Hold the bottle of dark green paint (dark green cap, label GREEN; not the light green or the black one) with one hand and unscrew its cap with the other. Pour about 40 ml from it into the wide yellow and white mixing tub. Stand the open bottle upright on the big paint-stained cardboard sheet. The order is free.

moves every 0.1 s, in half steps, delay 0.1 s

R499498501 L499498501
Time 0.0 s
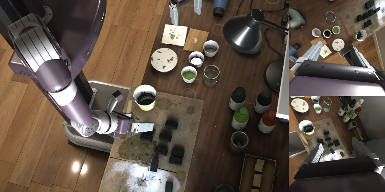C564 R469788361558576529578458452094e419681368 L511789462502596472417485446094e465681488

R499504501 L499504501
R499516501e500518500 L499516501e500518500
R499532501e499534501 L499532501e499536501
R499544501e500546500 L499546501e500546500
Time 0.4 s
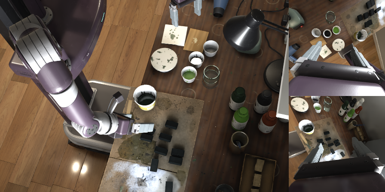C564 R469791361558576529578459452094e420683367 L511792462502596472417485446094e466682488

R499552501e503550494 L499552501e506548500
R499550501e503550494 L497550503e504548499
R499544501e500544500 L499544501e500544500
R497540503e499542501 L499540501e500542500
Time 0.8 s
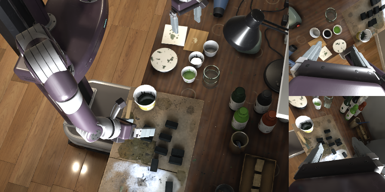C564 R469802361558576529578459452094e420693366 L511803462502596472417485446094e466693488

R497532503e497536506 L496532501e496538501
R499518501e496524507 L499520501e493528501
L499506501
hold
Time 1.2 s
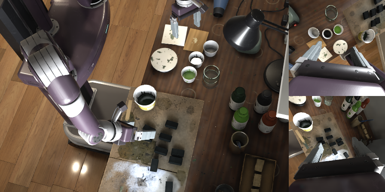C564 R469808361558576529578458452094e420701368 L511809462502596472417485446094e465701488

hold
hold
hold
R499500501
R499506501500502503500
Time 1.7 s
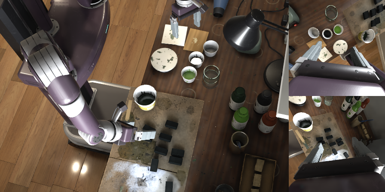C564 R469808361558576529578459452094e420701368 L511809462502596472417485446094e465701488

R503516500503504508500
R508528500504506516500
R513540499503510523500e527522502 Le500498500
R517548497501514527500e534530506
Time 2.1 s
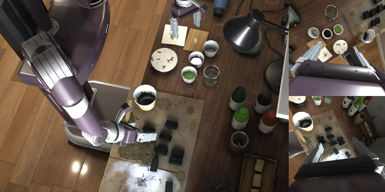C564 R470812361554579529579465450094e422703366 L511809462502596472417485446094e465701488

R523556494500518528500
R530564490496524530500
R538568490490528530500
R550570490484532524500
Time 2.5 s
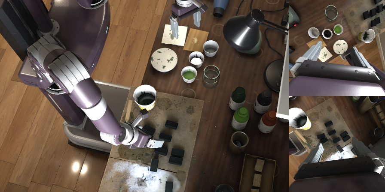C564 R475825360539589523577481439094e432710367 L511809462502596472417485446094e465701488

R562568492480536517500
R574564497477540508500
R585556506476542498500
R596546517476542487500
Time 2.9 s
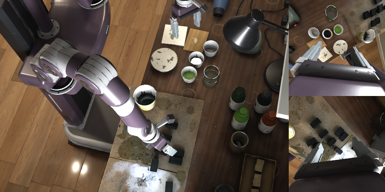C564 R488840358529596502562482423094e448721371 L511809462502596472417485446094e465701488

R603536533477542474500
R606524550483538463500e517578579 Le503500500
R604512568492534455500e534558568 Le503498500
R630508594500534438500e538566575 Le504498499
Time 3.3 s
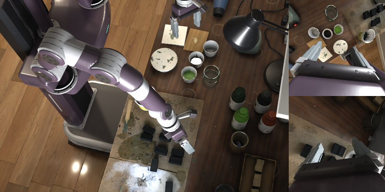C564 R507849362537590478535464414094e450738387 L511809463502596472417485446094e465701488

R644500625510530422500e522580588 Le504498499
R617488638519520425500
R573480622523510441500 L497498503
R545478605526506452500
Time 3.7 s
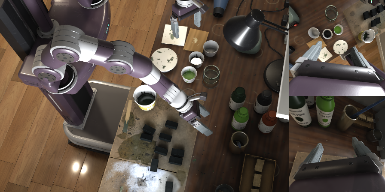C564 R531849383566569471500461408094e455751402 L511809462502596472417485446094e466700488

R532478595528502458500
R522482582526498466500
R515484567521498473500
R508486548516498482500
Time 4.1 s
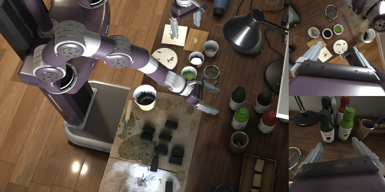C564 R539845403584550480489480403094e452759412 L511809463502596472417485446094e465700488

R501492527509498489500
hold
R499498501
hold
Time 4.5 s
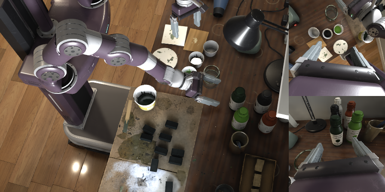C564 R540844410589544484488489401094e451761414 L511809463502596472417485446094e465700488

hold
R499498499
hold
R497496497
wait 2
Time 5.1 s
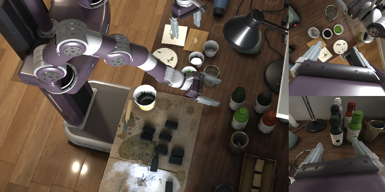C564 R541843410589544485488489401094e451761414 L511809463502596472417485446094e465700488

R497498500
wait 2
R508506497503500497477 L497498500500516494500
R521516496504502493500 L497498500500536489500
R540528492506504489500 L499498499501562482500
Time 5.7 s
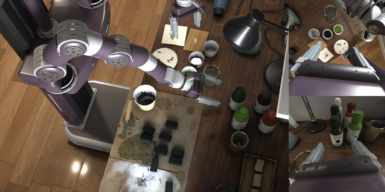C564 R542844410589543485488490401074e451762414 L511809463502596471413488453094e465700488

R557536489509504486500 L499498499503586475500
R565536489510504484500 L499498499503600472500
R565528489509504486500 L497498500502604470500
R557516489506502489500 L497498500502604470500
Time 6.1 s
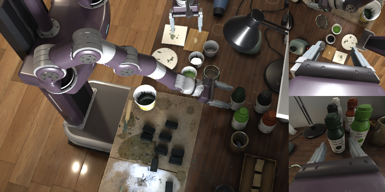C564 R555852408592535484484497401071e456777413 L511809462502596472401506515094e465700488

R544508490504502493500e521544493 L497498500503606469500e501502499
R530502493 L497498500503606469500
R518498496 L497500500502602470500
R508496497 L497500500502588473500
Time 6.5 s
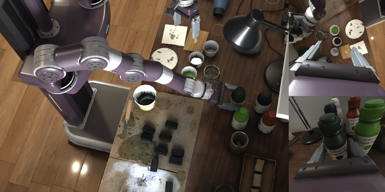C564 R564854406594531484483500401071e460787412 L511809462502596472445524580094e465701488

L497498500501570479500
L499496499501544487500
L499498499500520494500
hold
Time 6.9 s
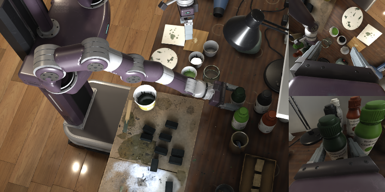C564 R565854406594531484483500401071e461788411 L511809462502596472488529595094e464701488

hold
hold
R497498500500500500460 L497498500
R497498500500500500460
R499498499500500500460
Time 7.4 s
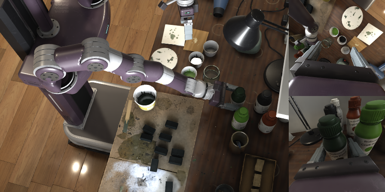C564 R565854406594531484483500401059e461788412 L511809462502596471489529595094e464701488

R499498499500500500490
R499498499500500500490
R497498500500500500490
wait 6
L496496499
hold
hold
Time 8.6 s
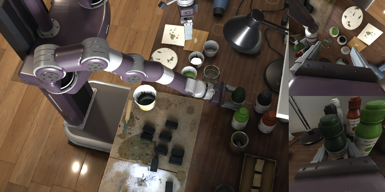C564 R565854406594531484483500401057e461788412 L511809462502596471488529595094e464701488

hold
R499486499 L496496493501516496500
R497472500 L493492484503534489495
R497456500 L489484472504558482500
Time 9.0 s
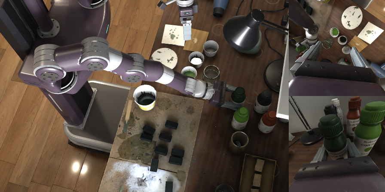C564 R565853406594532484483500401057e461787411 L510808461502596472497528596092e464701488

R490452501500498497500 L485480459504580476496
R479468501499496499500 L485478453506594472500
R467488501494492500500 L485478450507598470496
R452490500487482501500 L485480450507598473500
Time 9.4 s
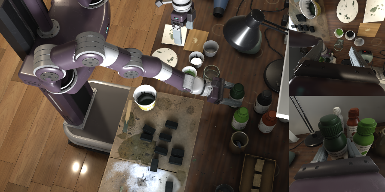C564 R562846406594531486485499401057e460779411 L508804453503597474557519580081e460699484

R439482498482474501500 L485482450509598475497
R429474497480470500500 L485480450507600473500
R424470500480468500500 L483482449507600473496
R418466500482466499500e479436467 L485484450507596476500e493502487
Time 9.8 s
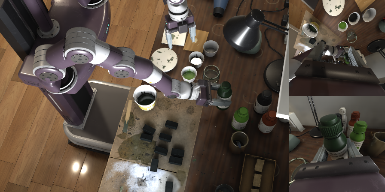C564 R548842406595531500504486401057e454769407 L505801442504597477598500519074e456698479

R412466500484466499500 L486486452509596477496
R405464501492464500500e486430458 L486486452509596477500e496504487
R400460501494464500500 L485488450509598477496
R395460502499464501500e483434446 L485490448509600477500e497506486
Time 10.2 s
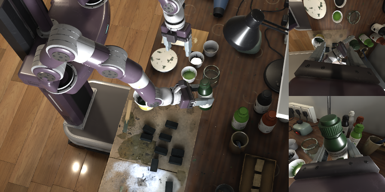C564 R528835407592533521529478407057e449755400 L502798431505598480584485449066e453699475

R395462502503466506500 L485492448509600477496
R408466501506470506500e486448449 L486494449510600479500e497506486
R425472501507476504500 L486498449511600480497
R455482503506486503500 L489502449511598480500
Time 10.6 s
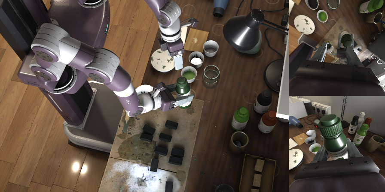C564 R507828407584535541549481415057e444741389 L499797420507598483523481404059e452700469

R482490501501494501500 L489504452510594482500
R493496501 L490502462509576486500
L492500475504554490500
L494500489501530496500
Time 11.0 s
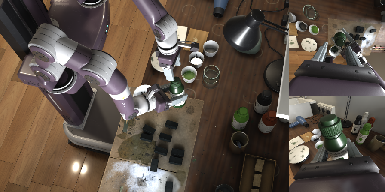C564 R503826407582536545553483417057e443738386 L497798410508599486461490409059e452704462

L497498497500510497497
L499498501499500499497
hold
hold
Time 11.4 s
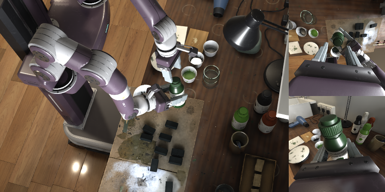C564 R503826407582535545553483417057e443738386 L497798409509598485453491412056e452704461

L499498501500500500500
hold
hold
R499496501
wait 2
R499498504 L499498504
hold
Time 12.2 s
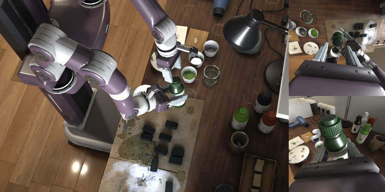C564 R503826407582535545553483417057e443738386 L497798409509598485453491412056e452704461

L499498504
hold
hold
Re510500496 L500506500499500501500e501502499
L500516497
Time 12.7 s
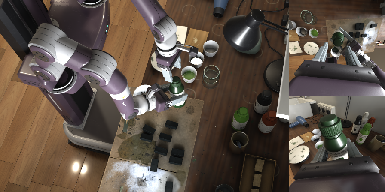C564 R503826407582535545553483417057e443738386 L497798409509598485453491412056e452704462

L503532494500500503500
L503544492
L503544492499500501500
L500538494
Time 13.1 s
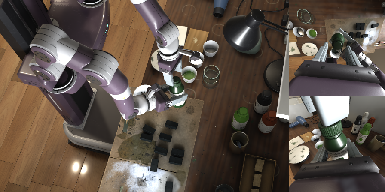C564 R503826407582535545553483417057e444738385 L498804408507599485453490412056e455708459

L500522497
L497508500
hold
hold
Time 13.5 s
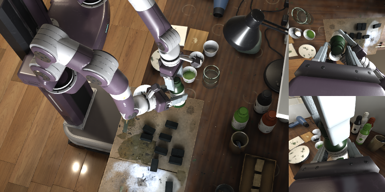C564 R503826407582535545553483417057e444738385 L498810406507599484453489412056e456711457

hold
L500498503500500500460
L500498503500500500460
L499498501500500500460
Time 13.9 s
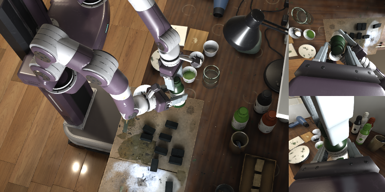C564 R503826407582535545553483417057e444738385 L498810407507599484453489412040e456711457

L497500503500500500490
L497498503500500500490
L497498503500500500490
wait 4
L499498501497484503500
L499498501497464506500
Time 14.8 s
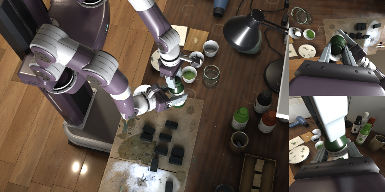C564 R503826407582535545553483417057e444738385 L498810406507599484453489412038e456711457

L499498501496434510500
L499498501493408516500
L499498504491396517500
R499496501 L499498504493392516500
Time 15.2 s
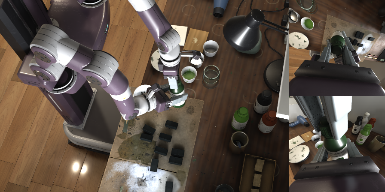C564 R503826407581535546554482418057e444738385 L498810406506599484496485401038e457711456

L499498504493390516500
L499498504493390516500
L499500504493392516500
L497500506493392516500
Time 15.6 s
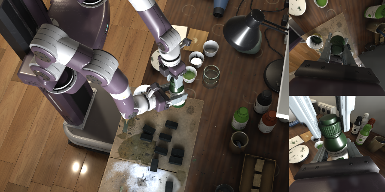C564 R503826408582535545554481418057e444738386 L498810406506599484570485430038e457711456

L499498507493392516500
L499498507493390516500
L499500507493390516500
L497500508493392516500
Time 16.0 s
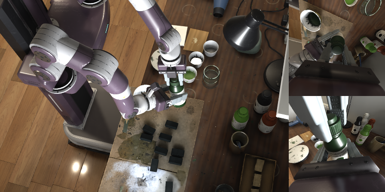C564 R503826408582535545554480418058e444738386 L498810406506599484600495504037e457711456

L496500507493392516500
L496500507494392517500
L496500507494392517500
L496500507493392518500
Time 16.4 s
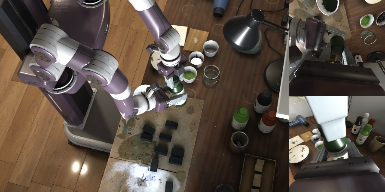C564 R503826408582535545554481418058e444738386 L498809406507598483566508575037e457710456

R501496499 L494500508494392520500
L494500508494392520500
L494500508494392520500
L494500506494392520500
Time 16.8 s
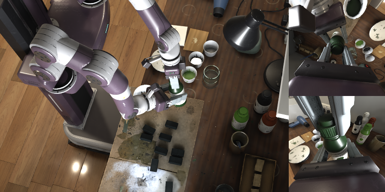C564 R503826408582535546554483417057e444738386 L498809406508598483490518598037e457710457

L494500506496392521500
L494500506496392521500
L494498506494392523500
L494498506494392523500
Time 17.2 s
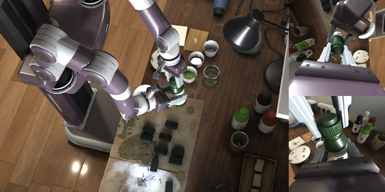C564 R503826407581536546554485417057e444738385 L498809406508598483421517559037e456709457

L494498506496396521500
L497500503494402517500
L497500503494424511500
L497498503497450508500
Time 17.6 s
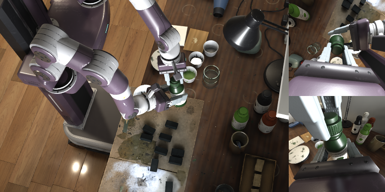C564 R503826407582536545553483417057e444738386 L498809407506599484401504485037e457709456

L497494503499476504500
L497490503499492501500
L497488503
L499490504
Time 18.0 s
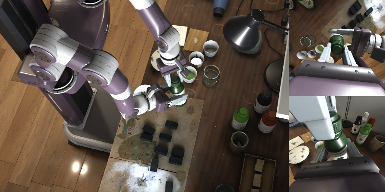C564 R503826407582535545553483417057e444738386 L498808407506598484407500463037e456709457

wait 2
L499498501
hold
L499496501
L497488503
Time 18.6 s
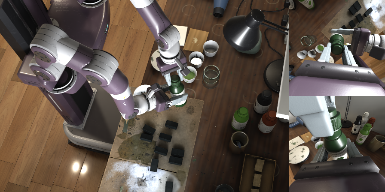C564 R503826407582535545553483417057e444738386 L498807407506598484407500463037e456708457

L497476506
L496464507
R497498503499498499500 L496458510
R492500500494498497500 L494468508
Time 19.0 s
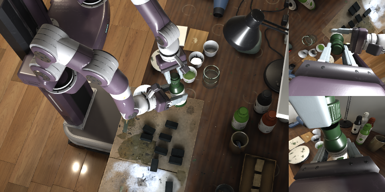C564 R503826407582535545553483417057e444738386 L498803408507598484407500463037e455706459

R484504496489498494500 L497480506
R475510491480494491500
R468516487472492489500 L500498500
R462520487468492487500 L501508501
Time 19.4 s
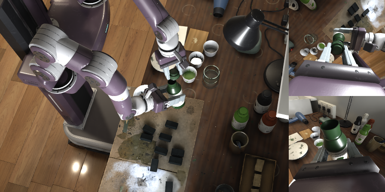C564 R500828406582536545555474420057e443739384 L497798409506598484407500463037e453704461

R462518487466490486500 L506522503503500500500
R460518489466490486500 L514552503504500501500
R459520487466490486500 L521578504506500503500
R460522486465490487500e490518479 L525596506507500501500
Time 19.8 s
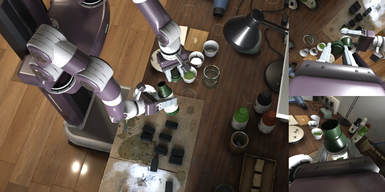C564 R492832403583538541556450434057e439742382 L499804409506599486407500463037e456707458

R460520486465490487500e493518476 L524604507507500501500
R462520487466492486500e493520476 L520606506507500501500e523548483
R462518490466492486500e489522477 L518606504508500503500e540582466
R473512490465494484500e493520482 L518608504508500503500e540592469
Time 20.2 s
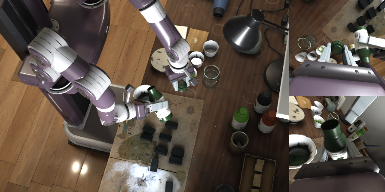C564 R484837400585539537553429453057e437746377 L504826409503600491407500463037e465722451

R483508491468496484500 L518610507508500503500
R494504494469498483500 L517604506507500501500
R500502494469498483500e510520499 L513600504506500500500
R501500496470500484500 L507590504
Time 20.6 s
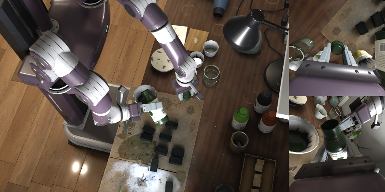C564 R480839397588537530544414474057e435750375 L508849410500600499407499463037e473742445

R501500499475500486500 L503576503
R500498503483500489500 L500554503
R499498501490500493500 L499538501500500500500
R499498501 L499520501
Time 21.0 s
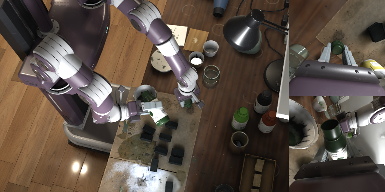C564 R481840397592532524535407491057e436753376 L509866410500600500407500463037e475758444

L499508501500500500521
hold
hold
hold
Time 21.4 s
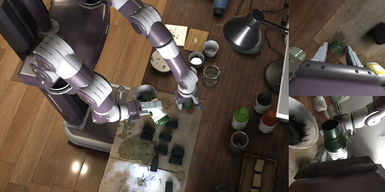C564 R481840396592531524534406492057e436754376 L509869410500600501407500463058e475761443

hold
hold
L500492503
L500476503
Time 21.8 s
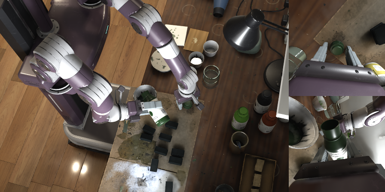C564 R481840396592531524534406492057e436754376 L509869410500600500407500463058e475761443

L497456503
L497436503
L497424503
L499424501
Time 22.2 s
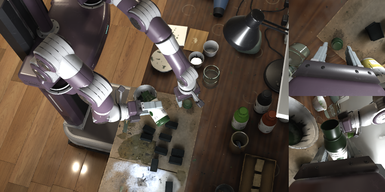C564 R481840396592531524534406492057e436754376 L509861410500600500407500463058e474753444

L499434501
L499456501
L500478503
hold
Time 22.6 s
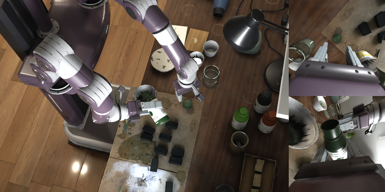C564 R481840396592531524534406492057e436754376 L509848410500600500407500463058e473742446

L499496501
hold
hold
R499496501494500497500e510504496
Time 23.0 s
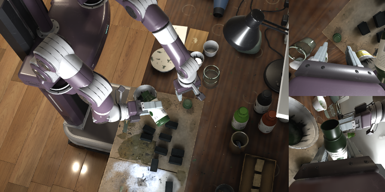C564 R481840396592531524534406492057e436754376 L509847410500600500407500463058e473742446

R499496501490502496500e516506499
R499494501484504493500
R499492501480506489500
R497492503479506487500
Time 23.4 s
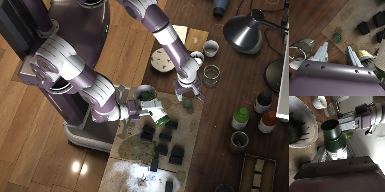C564 R481839396593530520531405498057e438755376 L509847410500600501407500463058e473742446

R497494503482506490500e516516513
R499494501489504494500
R499496501494502497500e513508499
hold
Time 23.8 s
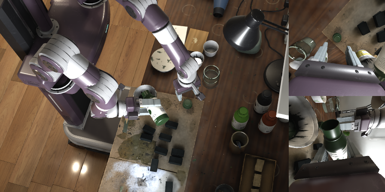C564 R481838396596526513525404509057e441758379 L509847410500600500407500463058e473741446

hold
hold
hold
hold
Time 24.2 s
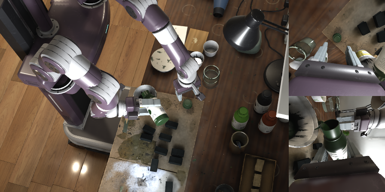C564 R481838396596525512524403510057e442758379 L509847410500600500407500463058e473741446

hold
hold
hold
hold
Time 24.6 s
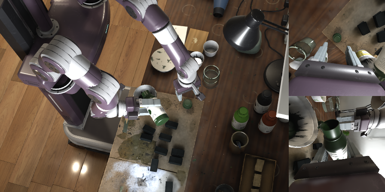C564 R481838396596525512524403510057e442758379 L509847410500600500407500463058e473741446

R499498504499500499500
R499496504497500497500
R499496501
R499498501497500500500
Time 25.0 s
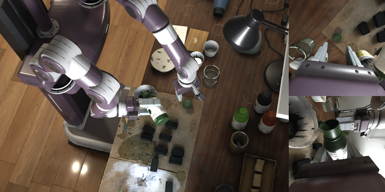C564 R481838396596525512523403510057e442759379 L509847410500600500407500463058e473741446

hold
hold
hold
hold
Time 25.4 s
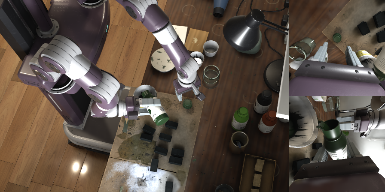C564 R481838396596525512523403512057e442758380 L509847410500600500407500463058e473741446

hold
hold
hold
hold
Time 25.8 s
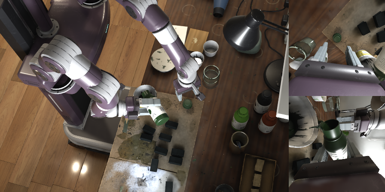C564 R481838396596525512523403512057e442758380 L509847410500600500407500463058e473741446

hold
R497496503496500496500
R497494503493500496500
R497494503492500494500
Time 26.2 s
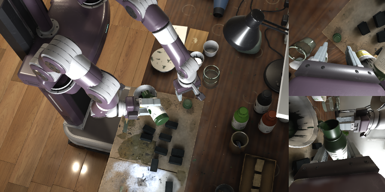C564 R481838396596524512522403513057e442759380 L509847410500600500407500463058e473741446

R497494503492500494500
hold
hold
hold
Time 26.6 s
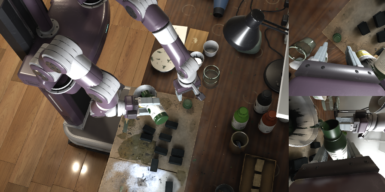C564 R480837396597522511520404517057e442760380 L509847410500600500407500463058e473741446

hold
hold
hold
hold
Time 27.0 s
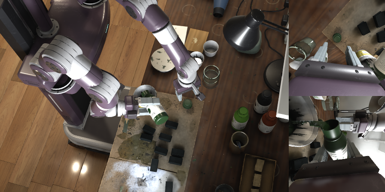C564 R480837396597522511520403517057e442760380 L509847410500600500407500463058e473741446

hold
R500496503499500499500
R500496503496500499500
hold
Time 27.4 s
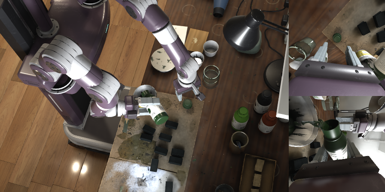C564 R481837396597521510519403518057e442760381 L509847410500600500407500463058e473741446

R497498503497500497500
hold
R499498501
hold
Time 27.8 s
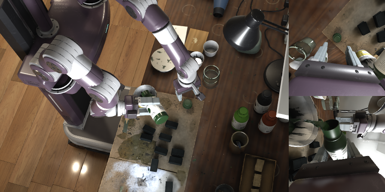C564 R480837396597520510518404520057e442761381 L509847410500600500407500463058e473741446

hold
hold
hold
hold
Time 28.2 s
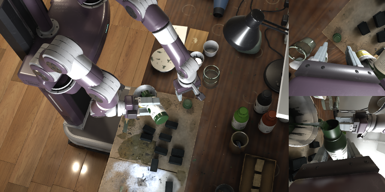C564 R481837396597520510518404520057e442760381 L509847410500600500407500463058e473741446

hold
hold
hold
hold
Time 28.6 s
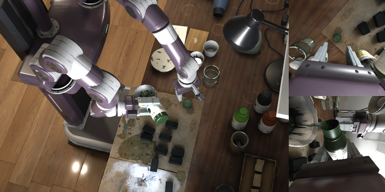C564 R481837396597520510518404520057e442760381 L509847410500600500407500463058e473741446

hold
R497496503497500500500
hold
R500496503499500499500
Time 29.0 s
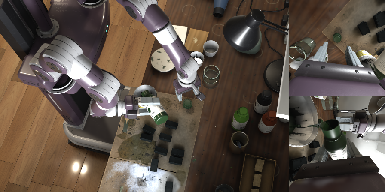C564 R480837396597520510518404520057e442760381 L509847410500600500407500463058e473741446

R500498503
hold
hold
hold
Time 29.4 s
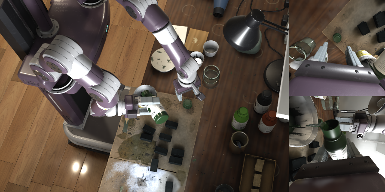C564 R481837397597520510518404521057e442760381 L509847410500600500407500463058e473741446

hold
hold
hold
hold
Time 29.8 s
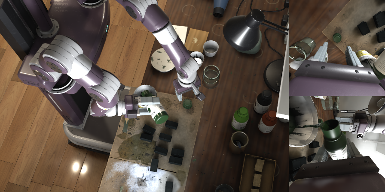C564 R481837397598520510518404521057e442760381 L509847410500600500407500463058e473741446

hold
hold
hold
hold
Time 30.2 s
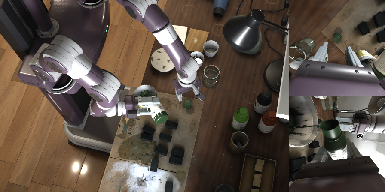C564 R481837397598520510518404521057e442760381 L509847410500600500407500463058e473741446

hold
hold
hold
hold
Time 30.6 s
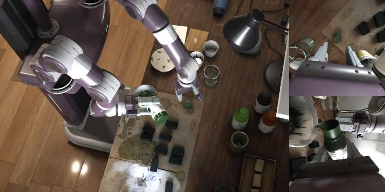C564 R481837397598520510518404521057e442760381 L509847410500600500407500463058e473741446

R499500501504500501500
R499502501511500506500
R500504500520500511500
R500506500527498516500
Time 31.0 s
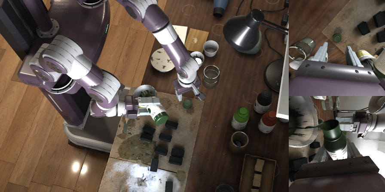C564 R481838397597521511520403517057e442760381 L509847410500600500407500463058e473741446

R499506499528498517500
R497504500527500516500
R499504501520500511500
R500502503510500507500
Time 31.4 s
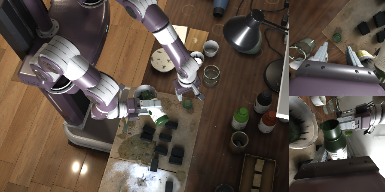C564 R481839396594530516531405498057e441756377 L509847410500600500407500463058e473741446

R499500504504500504500
hold
R499496501
hold
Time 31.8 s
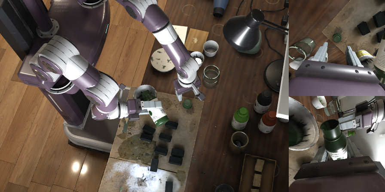C564 R481840396593533518535407492057e442755376 L509847410500600500407500463058e473741446

hold
hold
hold
hold
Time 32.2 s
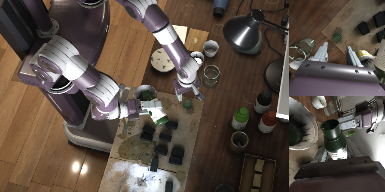C564 R481840396593533518535407493057e442755376 L509847410500600500407500463058e473741446

hold
hold
hold
hold
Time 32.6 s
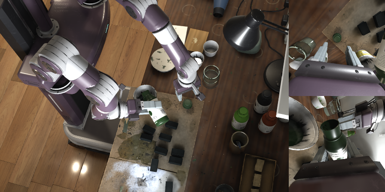C564 R481840396593533518535406493057e442755376 L509847410500600500407500463058e473741446

hold
hold
hold
hold
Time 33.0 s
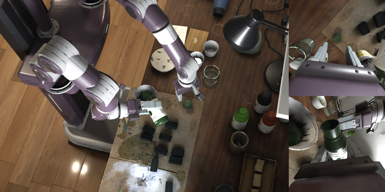C564 R481840396593533518535406493057e442755376 L509847410500600500407500463058e473741446

hold
R499498501504500501500
R497496503511500506500
R497496506520500511500
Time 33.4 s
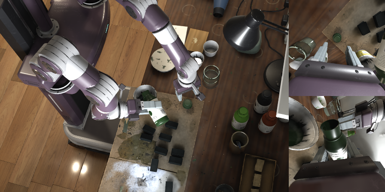C564 R481840396593533519535407491057e442755376 L509847410500600500407500463058e473741446

R496496507525500514500
R494496506530500516500
R492496503531502517500
R486498491532504516500
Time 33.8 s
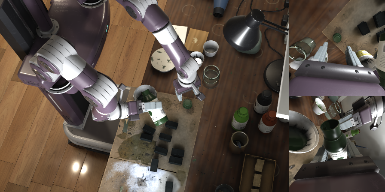C564 R480839397589538525544414475057e441751373 L509847410500600500407500463058e473741446

R482500476532508513500
R476502462532514510500
R473502453534516509500
R472502449534518509500
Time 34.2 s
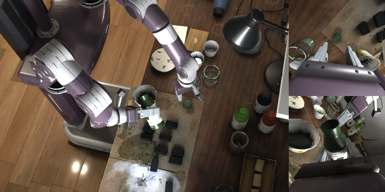C564 R476840392586541530550428452057e437749364 L509847410500600500407500463058e473741446

R471502448532518510500
R471502448531518509500
R472500449531518509500
R472502449532518510500
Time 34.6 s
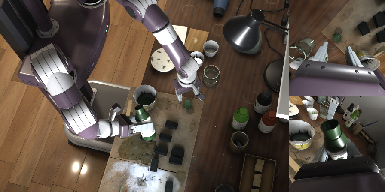C564 R471840381588539528547447429057e426750352 L509847410500600500407500463058e473741446

R472502449534516509500
R472502449532516507500
R472502449531518509500
R472502449532518510500
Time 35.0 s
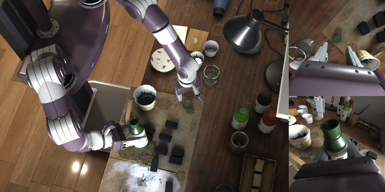C564 R465841369588538527540470413057e416751344 L509847410500600500407500463058e473741446

R473502450531518509500
R476512456527516507500
R480524466523512506500
R489538480513506504500
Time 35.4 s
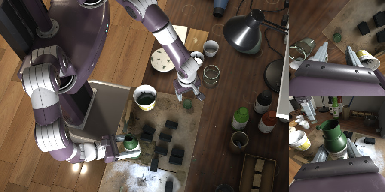C564 R459843358589538525530494405057e408753339 L509847410500600500407500463058e473741446

R494546494504504501500
R499538501
R499522501
R499510501
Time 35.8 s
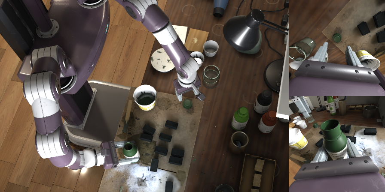C564 R458852355589537524526500403057e406762337 L509847410500600500407500463058e473741446

hold
hold
hold
hold
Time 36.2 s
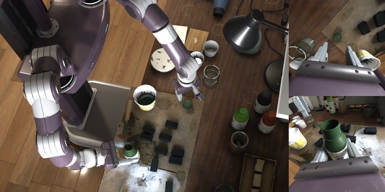C564 R458852355590537524526500403057e406762337 L509847410500600500407500463058e473742446

hold
hold
hold
R499508501500500503523
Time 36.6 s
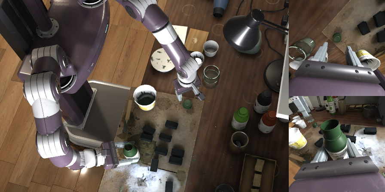C564 R458852355590537524526500403057e406762337 L509847410500600500407500463058e473742446

hold
hold
hold
hold
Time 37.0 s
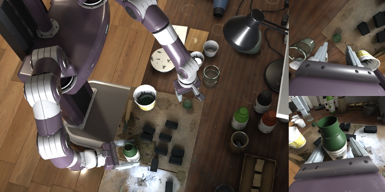C564 R458854355589538524526501403080e406763337 L509847410500600501407500463058e473742446

R499496504
R489494500499500501500
R475490494497500506500
R456482490497500508500
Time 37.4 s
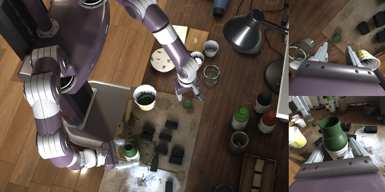C564 R457853355589539524526501403080e405762337 L509847410500600500407500463058e473741446

R442470487496498513500
R438458486496498516500
R441448486497500517500
R448448487497500517500
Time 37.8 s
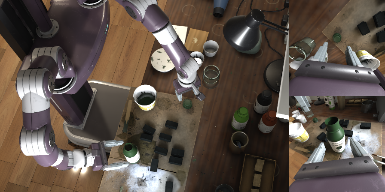C564 R446847352585547523526500403080e396751336 L509847410500600501407500463058e473741446

R459454490497498514500
R473466496497498508500
R486480500499500504500
R494490500
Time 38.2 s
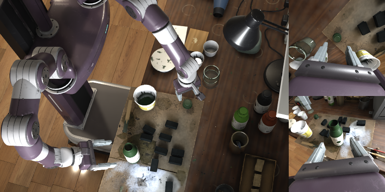C564 R437838350580556522526500403080e390737339 L509847410500600500407500463058e473742446

hold
hold
hold
hold
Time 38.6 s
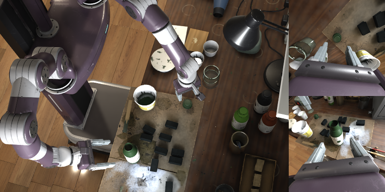C564 R436837349580557522526500403080e390736339 L509847410500600500407500463058e473742446

hold
hold
hold
hold
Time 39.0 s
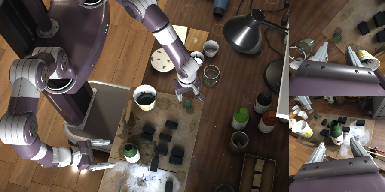C564 R436837349580557522526500403080e390736339 L509847410500600500407500463058e473742446

hold
hold
hold
hold
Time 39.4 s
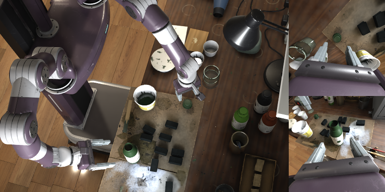C564 R436837349580557522526500403080e390736339 L509847410500600500407500463058e473742446

hold
hold
hold
hold
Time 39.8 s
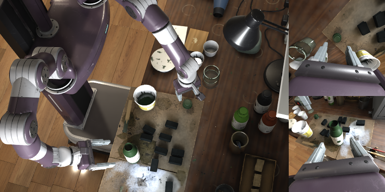C564 R436837349580556522526500403080e390736339 L509847410500600500407500463058e473742446

done
